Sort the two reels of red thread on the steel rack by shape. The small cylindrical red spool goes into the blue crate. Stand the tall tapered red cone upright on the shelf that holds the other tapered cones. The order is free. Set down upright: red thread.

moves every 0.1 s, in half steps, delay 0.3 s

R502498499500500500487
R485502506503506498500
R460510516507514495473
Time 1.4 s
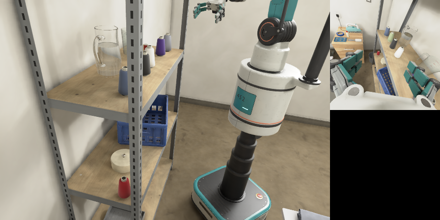C530 R555541570446548431420496560120e631442531

R438518526509522491500
R422522532509528489487
R418522536511532488500
R419520534511534488483
R421520533511534488500
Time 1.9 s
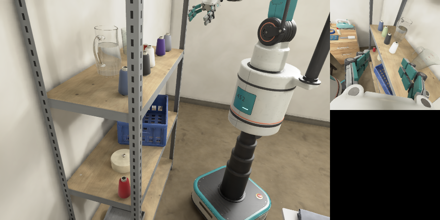C530 R545545574441554440428497569090e630442532

R421520533509532489483
R422518535508532487500
R422518535507534485500
R425518535505534487500
R428518536505534487500
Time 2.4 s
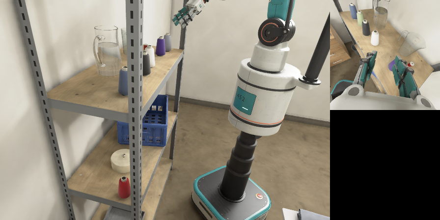C530 R521551584434566464450498587051e626443535

R430518539505534487500
R431518541504532485500
R434520546503530483500
R439524550502530482500
R448532548501528480500
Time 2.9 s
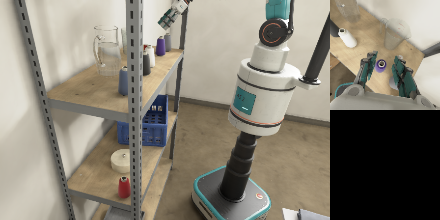C530 R500558594437577487479500598052e616445541

R458544541501524477500
R470550533501520480500
R479550522500514483500
R492534513499506488500
R501512504
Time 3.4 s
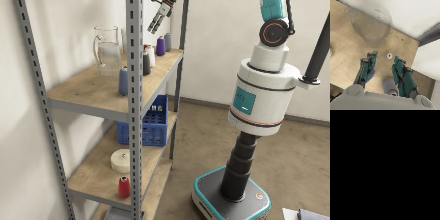C530 R484568607452588502504500600052e600451549

hold
hold
hold
hold
R502496499
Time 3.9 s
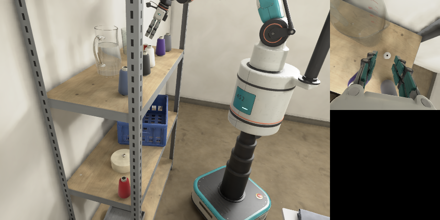C530 R482575609459591503508500600052e592455553

R503494498
R506494498
hold
hold
R503500500
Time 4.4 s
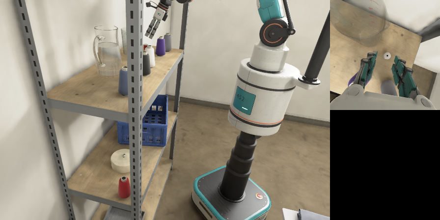C530 R482574609459591503508500600052e592455553

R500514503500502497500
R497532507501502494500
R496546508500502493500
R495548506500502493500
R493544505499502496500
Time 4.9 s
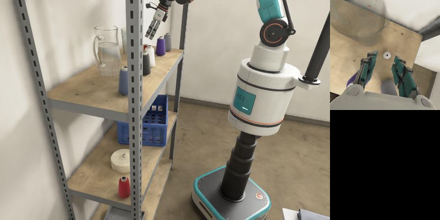C530 R482577610460592504509500600052e591456554

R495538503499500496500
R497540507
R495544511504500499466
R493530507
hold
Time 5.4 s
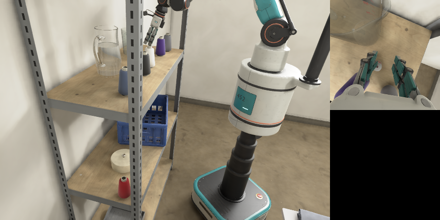C530 R480587610465594501510502599051e583462558

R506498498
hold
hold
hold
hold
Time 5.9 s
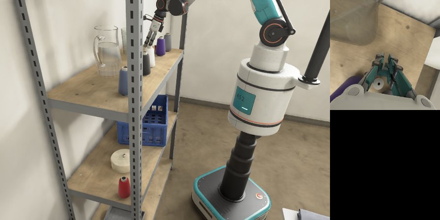C530 R479593612465594503510500599013e580464560

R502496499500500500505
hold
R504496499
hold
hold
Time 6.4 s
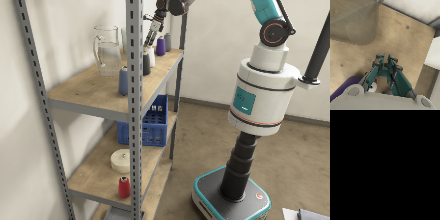C530 R479592612465594504510500599012e580464560

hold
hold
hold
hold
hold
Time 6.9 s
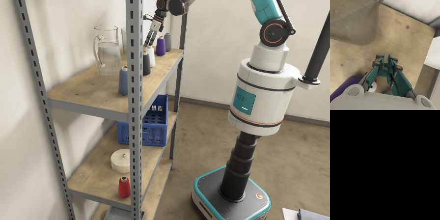C530 R479592612465594504510500599012e580464560

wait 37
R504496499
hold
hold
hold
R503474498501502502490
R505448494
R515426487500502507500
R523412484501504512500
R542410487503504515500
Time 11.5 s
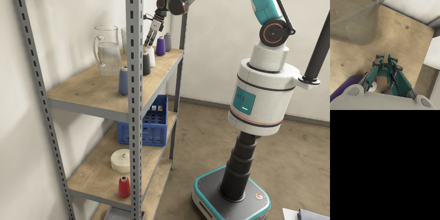C530 R479590612465593504511500599012e581463559

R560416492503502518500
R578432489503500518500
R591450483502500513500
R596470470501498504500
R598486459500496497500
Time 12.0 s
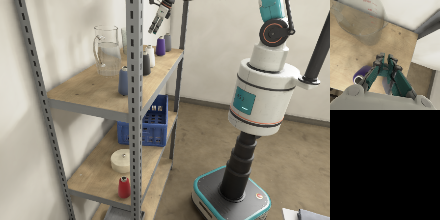C530 R488568609455589506513500599011e599451549

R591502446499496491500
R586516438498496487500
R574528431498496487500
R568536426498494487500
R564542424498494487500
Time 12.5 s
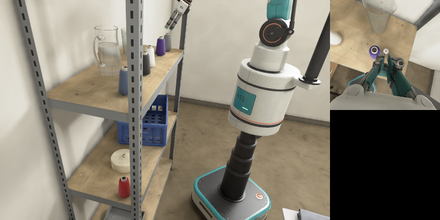C530 R513562599452588506511500599011e621443536

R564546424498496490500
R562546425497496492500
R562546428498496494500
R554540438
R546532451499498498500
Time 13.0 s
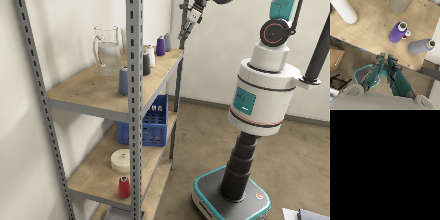C530 R531572579462592503507499600011e630442528

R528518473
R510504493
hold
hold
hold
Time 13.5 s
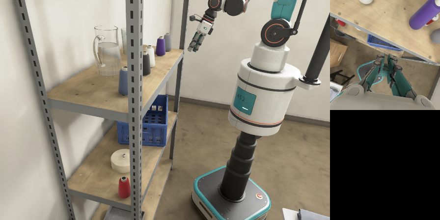C530 R544583564464593502505499600011e633442526

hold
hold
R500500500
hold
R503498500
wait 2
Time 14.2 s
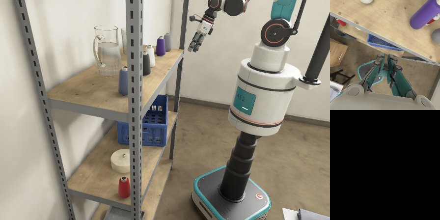C530 R544583564465594502505500600011e633442527

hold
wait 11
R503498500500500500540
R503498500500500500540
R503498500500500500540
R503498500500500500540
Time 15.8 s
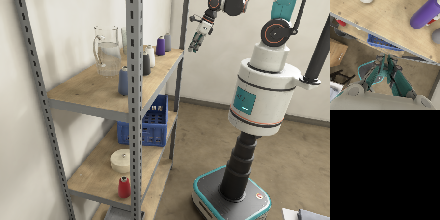C530 R544583564465594502505500600011e633442527

R502498499500500500521
hold
hold
hold
R501498502500500500540
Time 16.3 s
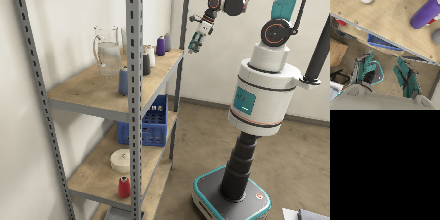C530 R544583564465594502505500600071e633442527

R501498502500500500540
R503498500500500500533
hold
hold
hold
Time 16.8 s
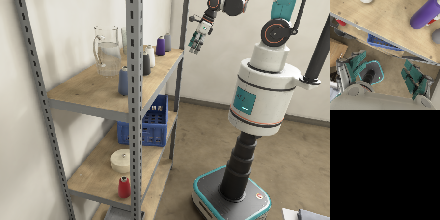C530 R544583564465594502505500600115e632442527

hold
hold
R482484523504490499460
R460472547509480499460
R447466564513472498460
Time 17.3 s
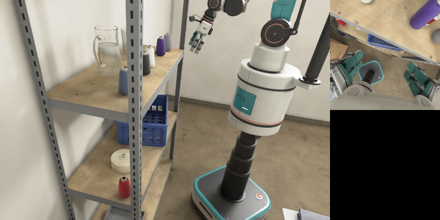C530 R544583564465594502505500600120e632442527

R438462572516468499460
R435460575517466500460
R436462576520464501466
R438462575522460500500
R436464572523458498500
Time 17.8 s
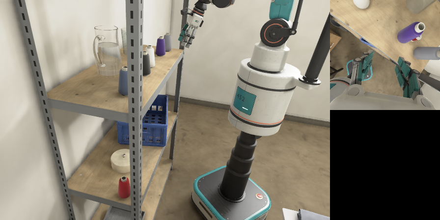C530 R530575579466594504481489598071e627442530

R432468570526456499500
R429474566529452499500
R430482554528450498500
R432490543528450495500
R437500529529450492500
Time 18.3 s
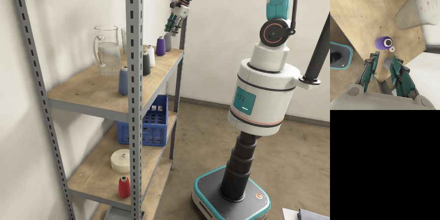C530 R511566600465593510444471577040e616444538

R445510516528450491500
R457520508525450487500
R468528503523452484500
R479532498519452482500
R488532494515454480500
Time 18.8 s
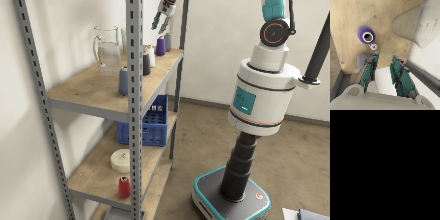C530 R493567609466593517413462532040e603449545

R495524493511462480500
R498516494506472484500
R502508496501486492500
hold
hold
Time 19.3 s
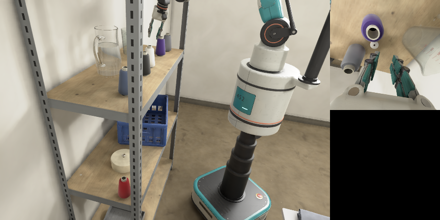C530 R487575608476595518403478488040e592454549

hold
hold
hold
R507502500501490494500
R511508502499482488500
R514510502499478484500
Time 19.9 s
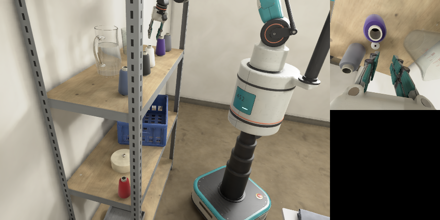C530 R487576608477596517403480485040e590455550

R514512502497476482500
R514514500494476485500
R510516500491476484500
R507520503491476484500
R504524502489476484500
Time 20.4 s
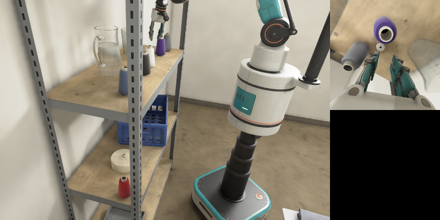C530 R490579608485598514405490469040e587457552

R504530499487478485500
R497500502500500500500
hold
hold
R497500502
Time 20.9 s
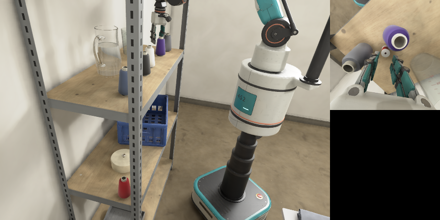C530 R493583608494600506412498453040e583461555

hold
R498502501
R503506500
R507510500
R515508497
R517502496
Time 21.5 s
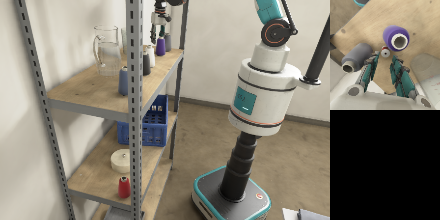C530 R493584608495600506412498453040e583460555

hold
R502496499
hold
hold
R504496499
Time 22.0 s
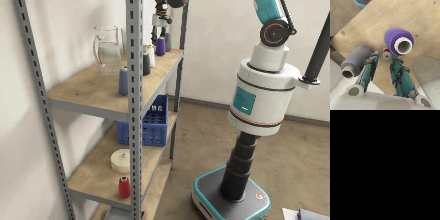C530 R494586607494600506412498453040e584460555

hold
R504496499e503508498
Re507514495
Re508516494
R504494499e510518493
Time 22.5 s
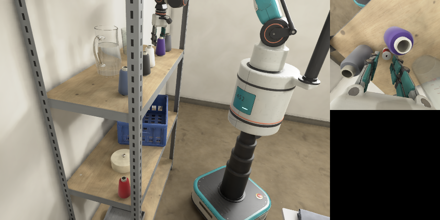C530 R494586607495600506412498453040e583460555

Re511520492
Re511524492
Re513526491
Re513528491
Re513528491
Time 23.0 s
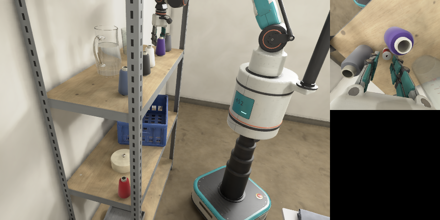C530 R494586607495600505412498453040e587464553

Re513530491
Re513532491
Re513532491
Re511532492
Re511532492
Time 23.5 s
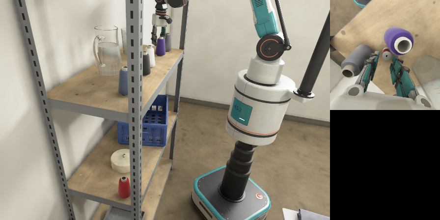C530 R494586607495600505412498453040e591472551

Re511532492
Re510532493
Re510534493
Re510534493
R503498498e510534493
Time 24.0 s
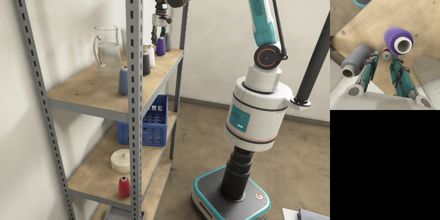C530 R494586607495600505412498453040e595480548

Re508532494
Re505528497
Re503520498
hold
Re500510500
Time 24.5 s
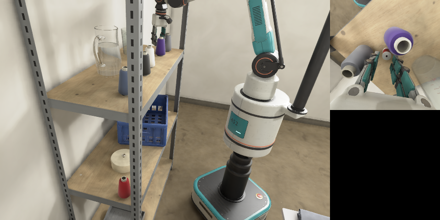C530 R494586607495600505412498453040e598489546

R503500500
hold
hold
hold
R503498498495496496500
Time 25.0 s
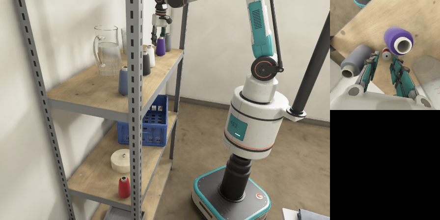C530 R494586607495600505412498453040e599493546

R500500497491492491500
R498504501488488489500
R499506498485488489500
R500510497485488489500
R502514496486490490500
R502516499488492494500
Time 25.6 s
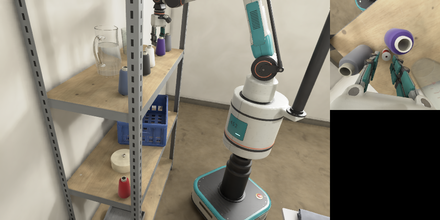C530 R494587607500600499414500448040e595495549

R503516498492494496500
R503508498
hold
R503496500500500500480
hold
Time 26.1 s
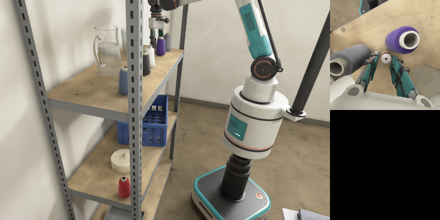C530 R493591607509599488419500441040e588499554

hold
hold
hold
hold
R495488503504504502490
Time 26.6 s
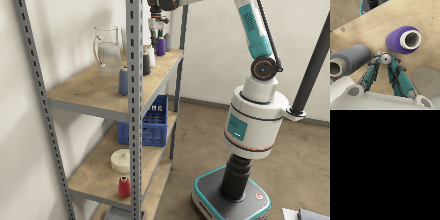C530 R493592607509599488419500441026e588500554

R486480508508510504500
R483482507513520508500
R483490507518528512500
R485490506521536517500
R484488509521540520500
R487486509517542525500
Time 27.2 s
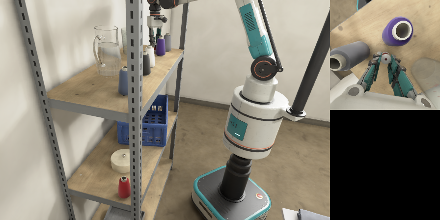C530 R490589609504600494413501450026e589499553

R487482509514542527500
R493476507509542528500
R496474505505542528500
R502468503499542530500
R507462500495542528500
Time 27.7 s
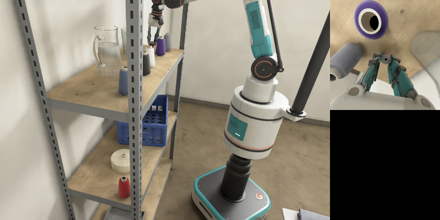C530 R485586611485598513402486486026e596494547

R517456496492542527500
R524452493487540526500
R536450489483540524500
R547450487479542519500
R561456479476542514500
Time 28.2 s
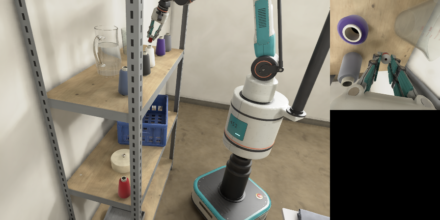C530 R486576611466592519411462527026e607489541

R576464476474540508500
R592480475471540501500
R602498475470538492500
R601518481473536482500
R596536487474536474500
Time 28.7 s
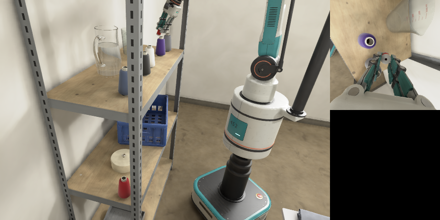C530 R502565607460591514436462567026e624485532

R588554490479534470500
R584568488485530471500
R576576479491526477500
R567580470493522483500
R552582459496518491500
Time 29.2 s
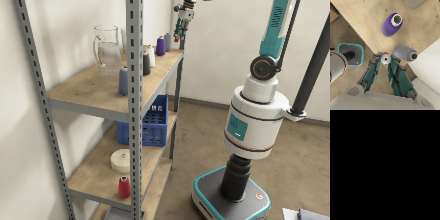C530 R528575602481598503460489591026e632484527

R538584449496518498500
R524582440496516505500
R510580434498514511500
R501576428497512517500
R495572423495512518500
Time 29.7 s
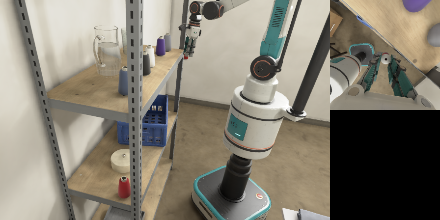C530 R542599591490599500479497598026e633484527

R494568421495512521500
R492566422495510521500
R495556430495508521500
R499544442494506516500
R500524466495502511500
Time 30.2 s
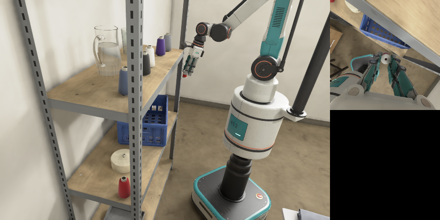C530 R541620571473596500492498600026e632484527

R500506490498500504500
hold
hold
hold
R501504502e502508499
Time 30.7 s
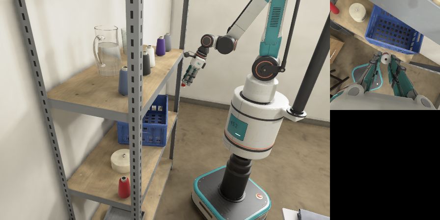C530 R541629560464593499496500600026e626485530

R503518500e502522499
R503532500e502536499
R503542500e495542503
R503552500e482544510
R500546500e487542506
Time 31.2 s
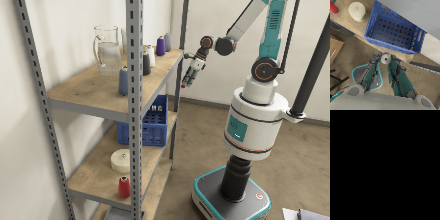C530 R541632560464593498496500600026e626487530

R500538500e500540500
R503534500e503538498
R503534500e503538498
R503534500e503538498
R503536500e503538498
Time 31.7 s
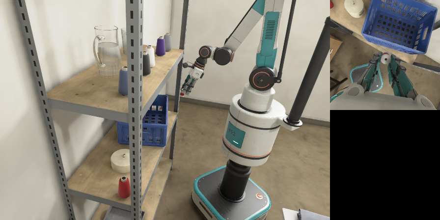C530 R540645560464593498496500600026e623499531

R503534500e502538499
R502536499e502540499
R502534499e509540496
R503522500e519536489
hold
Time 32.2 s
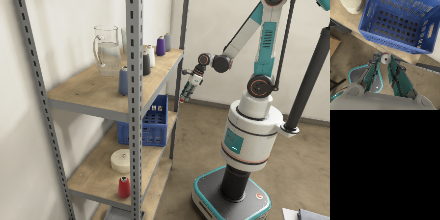C530 R540655561464593498496500600026e624509531

R503498500
hold
hold
hold
R476512500500498500500
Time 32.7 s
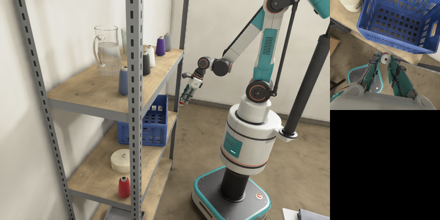C530 R541660560464593499496500600026e627516529

R447526498502496499500
R422532493500496497500
R415530486498496501500
R416520471499498508500
R420510456499500516500
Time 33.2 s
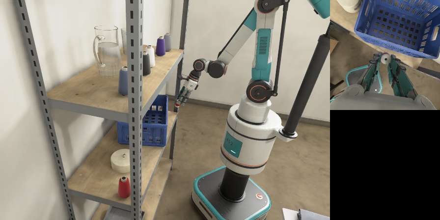C530 R532664560464593499494499600026e618517533

R428510443499502520500
R438520439498504521500
R443538450497504517500
R444556468497502509500
R446566489499498498500
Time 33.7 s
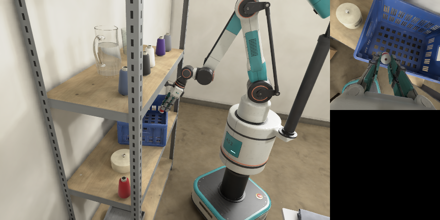C530 R510670549455589498494499600026e597523536

R452568504499496488500
R463558516499496481500
R474548526501496477500
R485546528503494473500
R488550525503494473500
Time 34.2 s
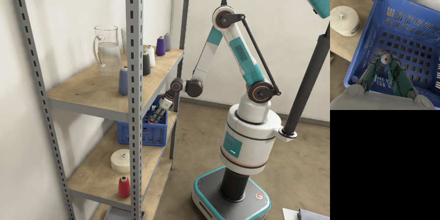C530 R494687544455589497494500600026e573536537

R489550520503496481500
R492544513501498487500
R496524505500498493500
hold
R503496500
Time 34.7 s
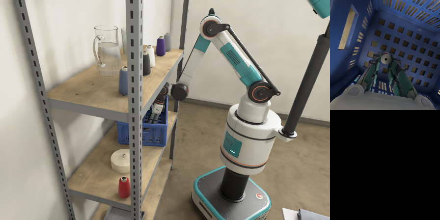C530 R490702551475597497489500599026e561548541

R503496500
R503500500
R501512502502500499500
R501524502
R501532502500500497500
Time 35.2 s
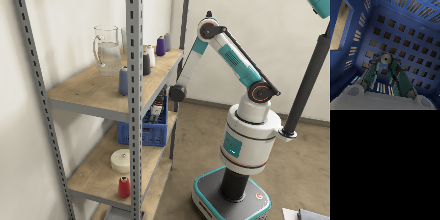C530 R489704551477597497489500599026e558551542

R501532502
R501524502
R503516500
hold
R502504499
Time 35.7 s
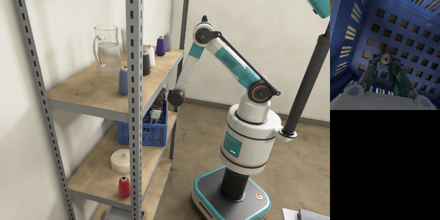C530 R489712552479598498489500599026e553557543

hold
hold
R502504499500500500522
hold
hold
hold
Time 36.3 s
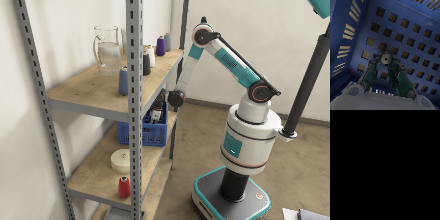C530 R489713552478598498489500599026e552559543

R503496500
hold
R503486500
R502468499
R502450499499500506500
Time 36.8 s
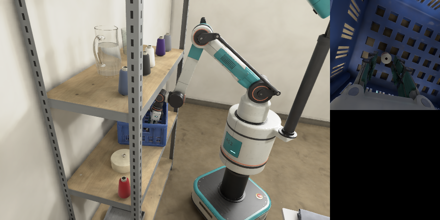C530 R489714552478598498489500599048e552559543

R500438497499502513500
R500434497499502516500
R501442494498502518500
R504462495499502516500
R503482498
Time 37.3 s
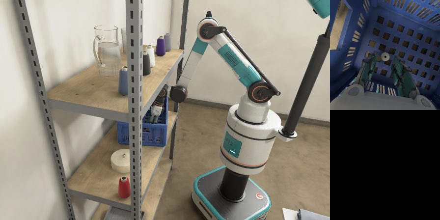C530 R489703552473596497490500599048e558551542

hold
R502498499498500501500
hold
hold
R510476493500502510500
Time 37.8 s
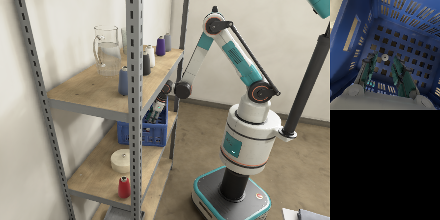C530 R489696551465594497490500600048e564545541

R520452486498502521500
R536432478497500527500
R543422470497498527500
R539418458496494522500
R533422445497488517500
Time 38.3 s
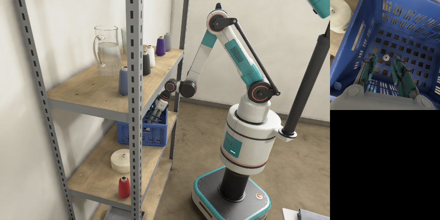C530 R492690549456589495491501600048e568541541

R518440431498484511500
R504458419499482508500
R495476409499480506500
R490488402499478506500
R487496397498478504500
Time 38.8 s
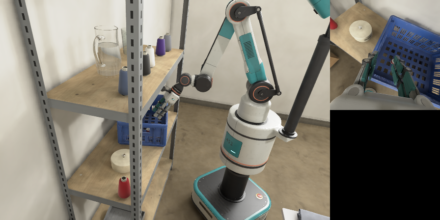C530 R500671534443581488482501598048e587528534

R487502397498478504504
R485504398498480504500
R485506398498482504507
R482508398497482502500
R481510399497482502503
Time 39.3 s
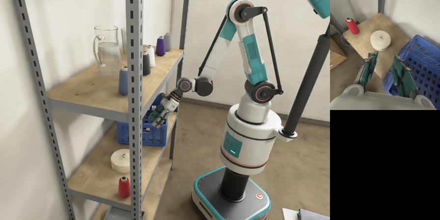C530 R496669507443579477463500593048e587527525

R477512401497482502500
R476514402497484502504
R472516405497484502500
R468520405498484501503
R465526408498486501500
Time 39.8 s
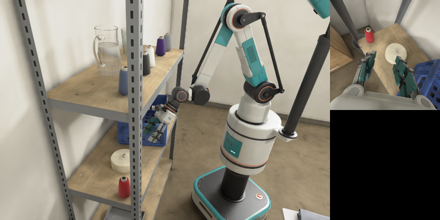C530 R491673479446577467448501586061e580532514

R463530411498488501500
R461534420498488501500
R462536429498490501500
R467534442500492500500
R475528461
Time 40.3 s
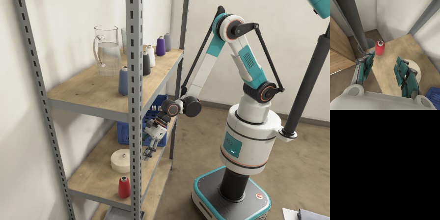C530 R481680453449576460438500578066e571541502

R486516480
hold
hold
hold
R501498502500498500500
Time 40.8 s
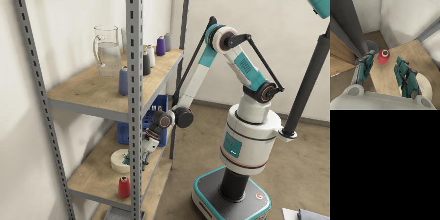C530 R474688442451576457434500575066e563551494

hold
R495504496
R484520484
R474534474500498500500
R471540472
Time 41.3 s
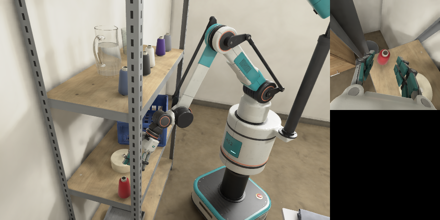C530 R474688442452576457434500575066e563551494

R472540473502498499500
R474540477
R479534480
R486524488
R494512495
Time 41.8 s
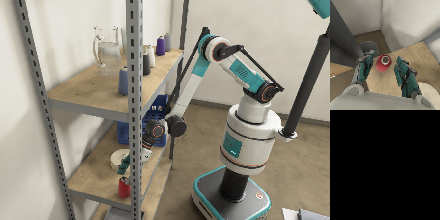C530 R467699434453577457433500574066e556561490

R499502498
hold
R501498502500500500472
hold
hold
hold
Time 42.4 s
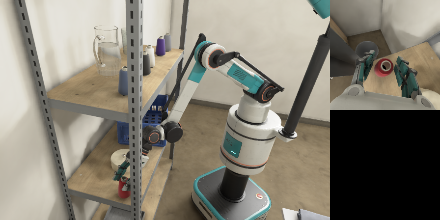C530 R464704432453577457433500574066e553568487

hold
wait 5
R500496500
hold
hold
hold
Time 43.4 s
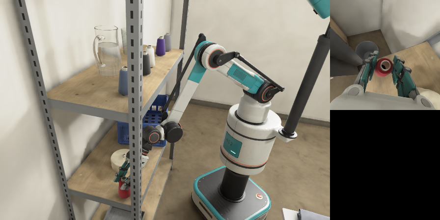C530 R464704432453577457433500574046e553568487

R505474507
R512452514498502501500
R532444531498508504500
R546446548496512505500
R549442566498512501500
R547440574502510499500
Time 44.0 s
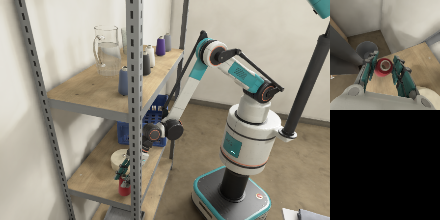C530 R465699433452577457433500574046e555563489

R546444580502510496500
R547448582502512496500
R550450582504510495500
R554450581504508495500
R556452580504508495500
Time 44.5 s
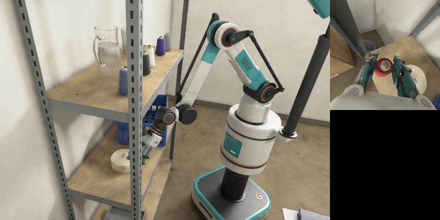C530 R478684451448576462441500581046e566546498

R558452576505508497500
R563452573503508498500
R571456570500508500500
R577460565498506501500
R581464560500506503500
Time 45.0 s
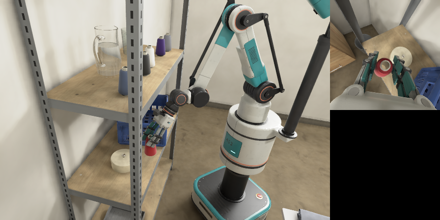C530 R493671473448579469448500586046e583531510

R584466558500508503500
R584470554500508503500
R578476545498506504500
R564482536498504504500
R537490521
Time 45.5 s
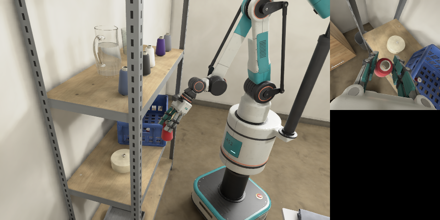C530 R514660491445578472454500589046e605520520

R512496506500502500500
hold
hold
R502496503
R502490503e500494500
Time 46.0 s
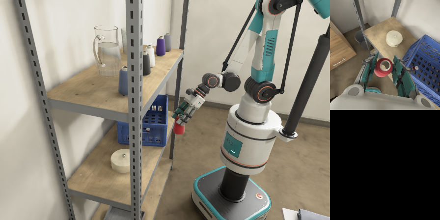C530 R528657499442577473458500591046e619517523

R501480502e500484500
R500470500e497472500
R500460500e496462498
R501452502e507458500
R503446500e521458502
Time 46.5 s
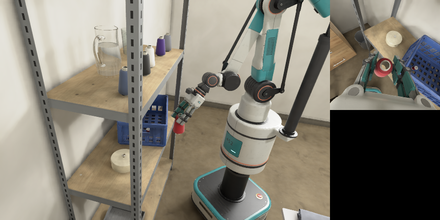C530 R528655499442577473458500591046e619515524

R503452500e513460501
R501458502e497460500
R498458501e494460499
R501456502e503460500
R504458502e497460500
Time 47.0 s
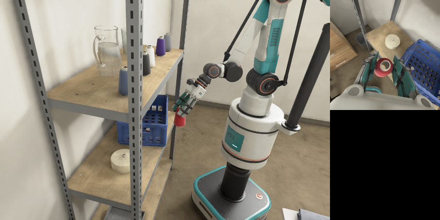C530 R528643499442577473458500591046e623504524

R503458500e494460499
R500458500e497460500
R501456502e500460500
R502456503e502460499
R504458502e497460500
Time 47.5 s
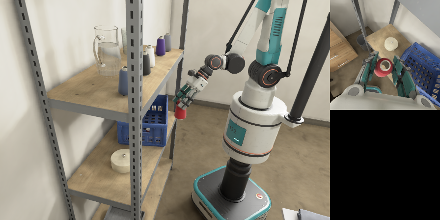C530 R527632499442577473458500591046e622493524

R503458500e497460500
R500458500e497460500
R501458502e497460500
R501458502e497460500
R501460502e492460499
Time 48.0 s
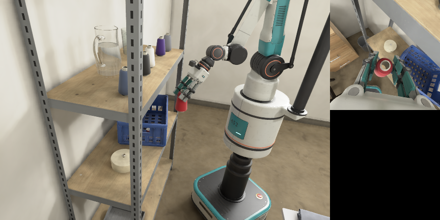C530 R528620499442577473458500591046e622482524

R501468502e473462497
R503480500e478476496
Re492492499
hold
hold
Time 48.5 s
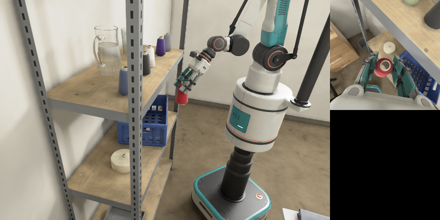C530 R527610499442577473458500591046e619470524

hold
R501496502
R499490506500496500500
R490470517500480497500
R483446531500464497500
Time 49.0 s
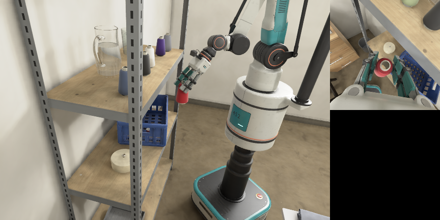C530 R528609499442577473458500591046e619470523

R480426545499454498500
R485418555497448500500
R495416562494450499500
R501416568493458500500
R499420572492472503500
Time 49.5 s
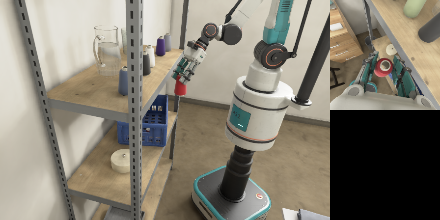C530 R524599505453578460437502578046e631468526

R490426573493486505500
R471434574497500502500
R454444574500512503500
R441454573502524503500
R434458573502534503500
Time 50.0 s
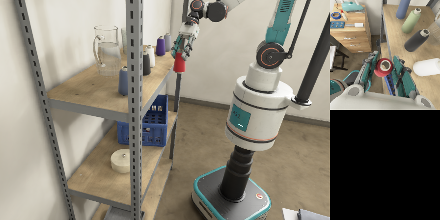C530 R522577524468575442415504552046e635468525

R431460575504542502500
R429464574506550501500
R433470569504556499500
R439476562504558499500
R451484556504560499500
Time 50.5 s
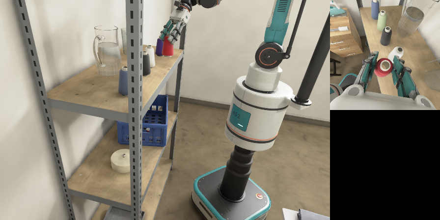C530 R506564544454575452430502571046e632468527

R466496546503558500500
R486514532503552500500
R501532519501544502500
R510544510501532502500
R512544504501520502500
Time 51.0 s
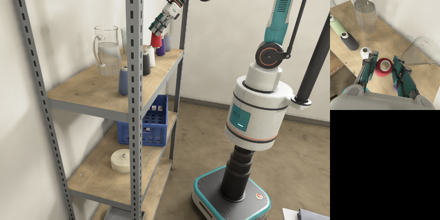C530 R490559561438577484476501597046e632468527

R508526501500510500500
hold
hold
hold
hold
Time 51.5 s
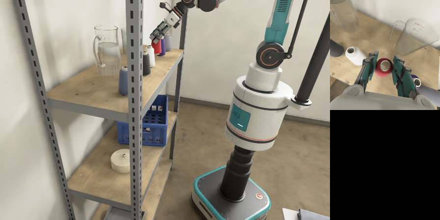C530 R491570564435576501501500600046e631468527

hold
R505496497
hold
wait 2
R504512502500502500500
R506528501
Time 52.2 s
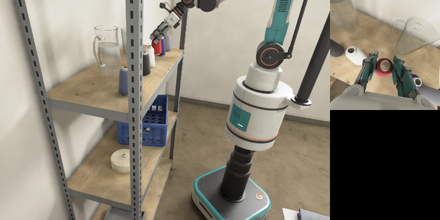C530 R491570564435576501502500600046e631468527

R504534499500502500500
R506534501
R506526501502502499500
R504516499
R503508498
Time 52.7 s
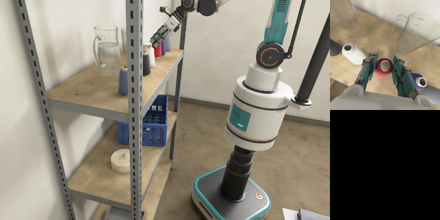C530 R492575564435576502503500600046e628468528

R504502499
hold
hold
R503502498500500500530
hold
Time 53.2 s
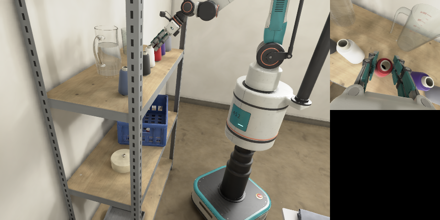C530 R492579564435576503504500600046e625469529

hold
R502502499
hold
hold
R510490500
R519480499
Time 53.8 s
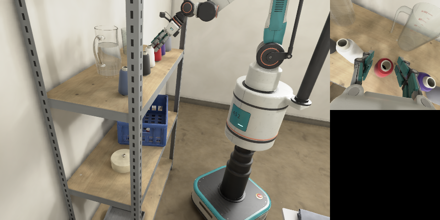C530 R492580564436576503504500600077e624469529

R526470499
R528466498
R523474498
hold
hold
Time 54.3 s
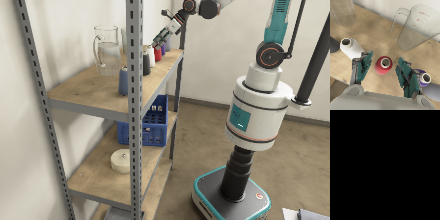C530 R495577564436576503504500600076e630468527

hold
hold
hold
hold
R504496502
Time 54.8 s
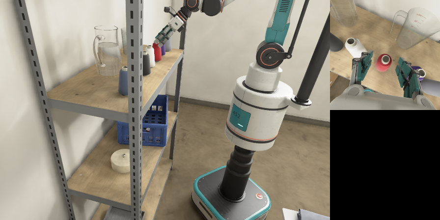C530 R497574564436576503504500600076e634468526

hold
hold
hold
R504492499
R504480499e500484500
R503466500e497466502
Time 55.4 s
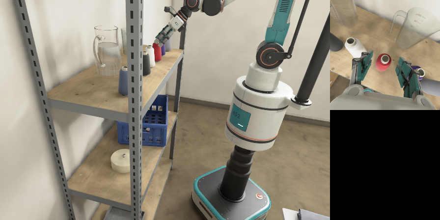C530 R497574564436576503504500600076e634468526

R502454499e498458501
R502448499e503460498
R503452500e503460498
R503456500e500460500
R503458500e498460501
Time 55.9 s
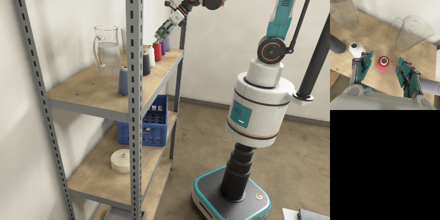C530 R497565564436576503504500600076e635462525

R503462500e497460502
R503472500e491460504
R503484500e492476503
hold
hold
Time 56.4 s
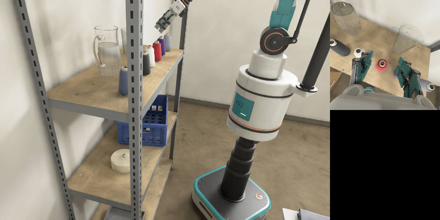C530 R497554564436576503504500600076e635451525

hold
hold
hold
hold
hold
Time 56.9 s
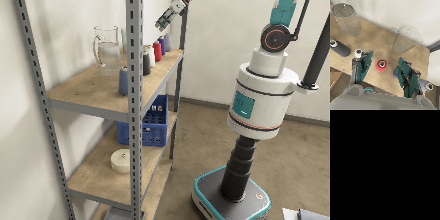C530 R497554564436576503504500600076e634448526

hold
hold
hold
hold
hold
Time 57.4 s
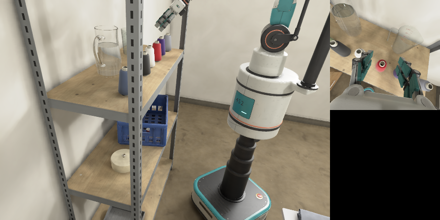C530 R497553564436576503504500600076e634448526

hold
hold
hold
hold
hold
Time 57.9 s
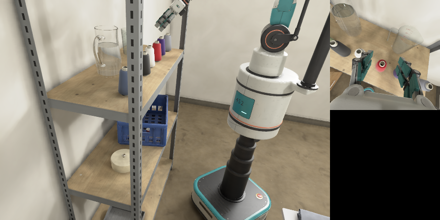C530 R497553564436576503504500600076e634448526

done
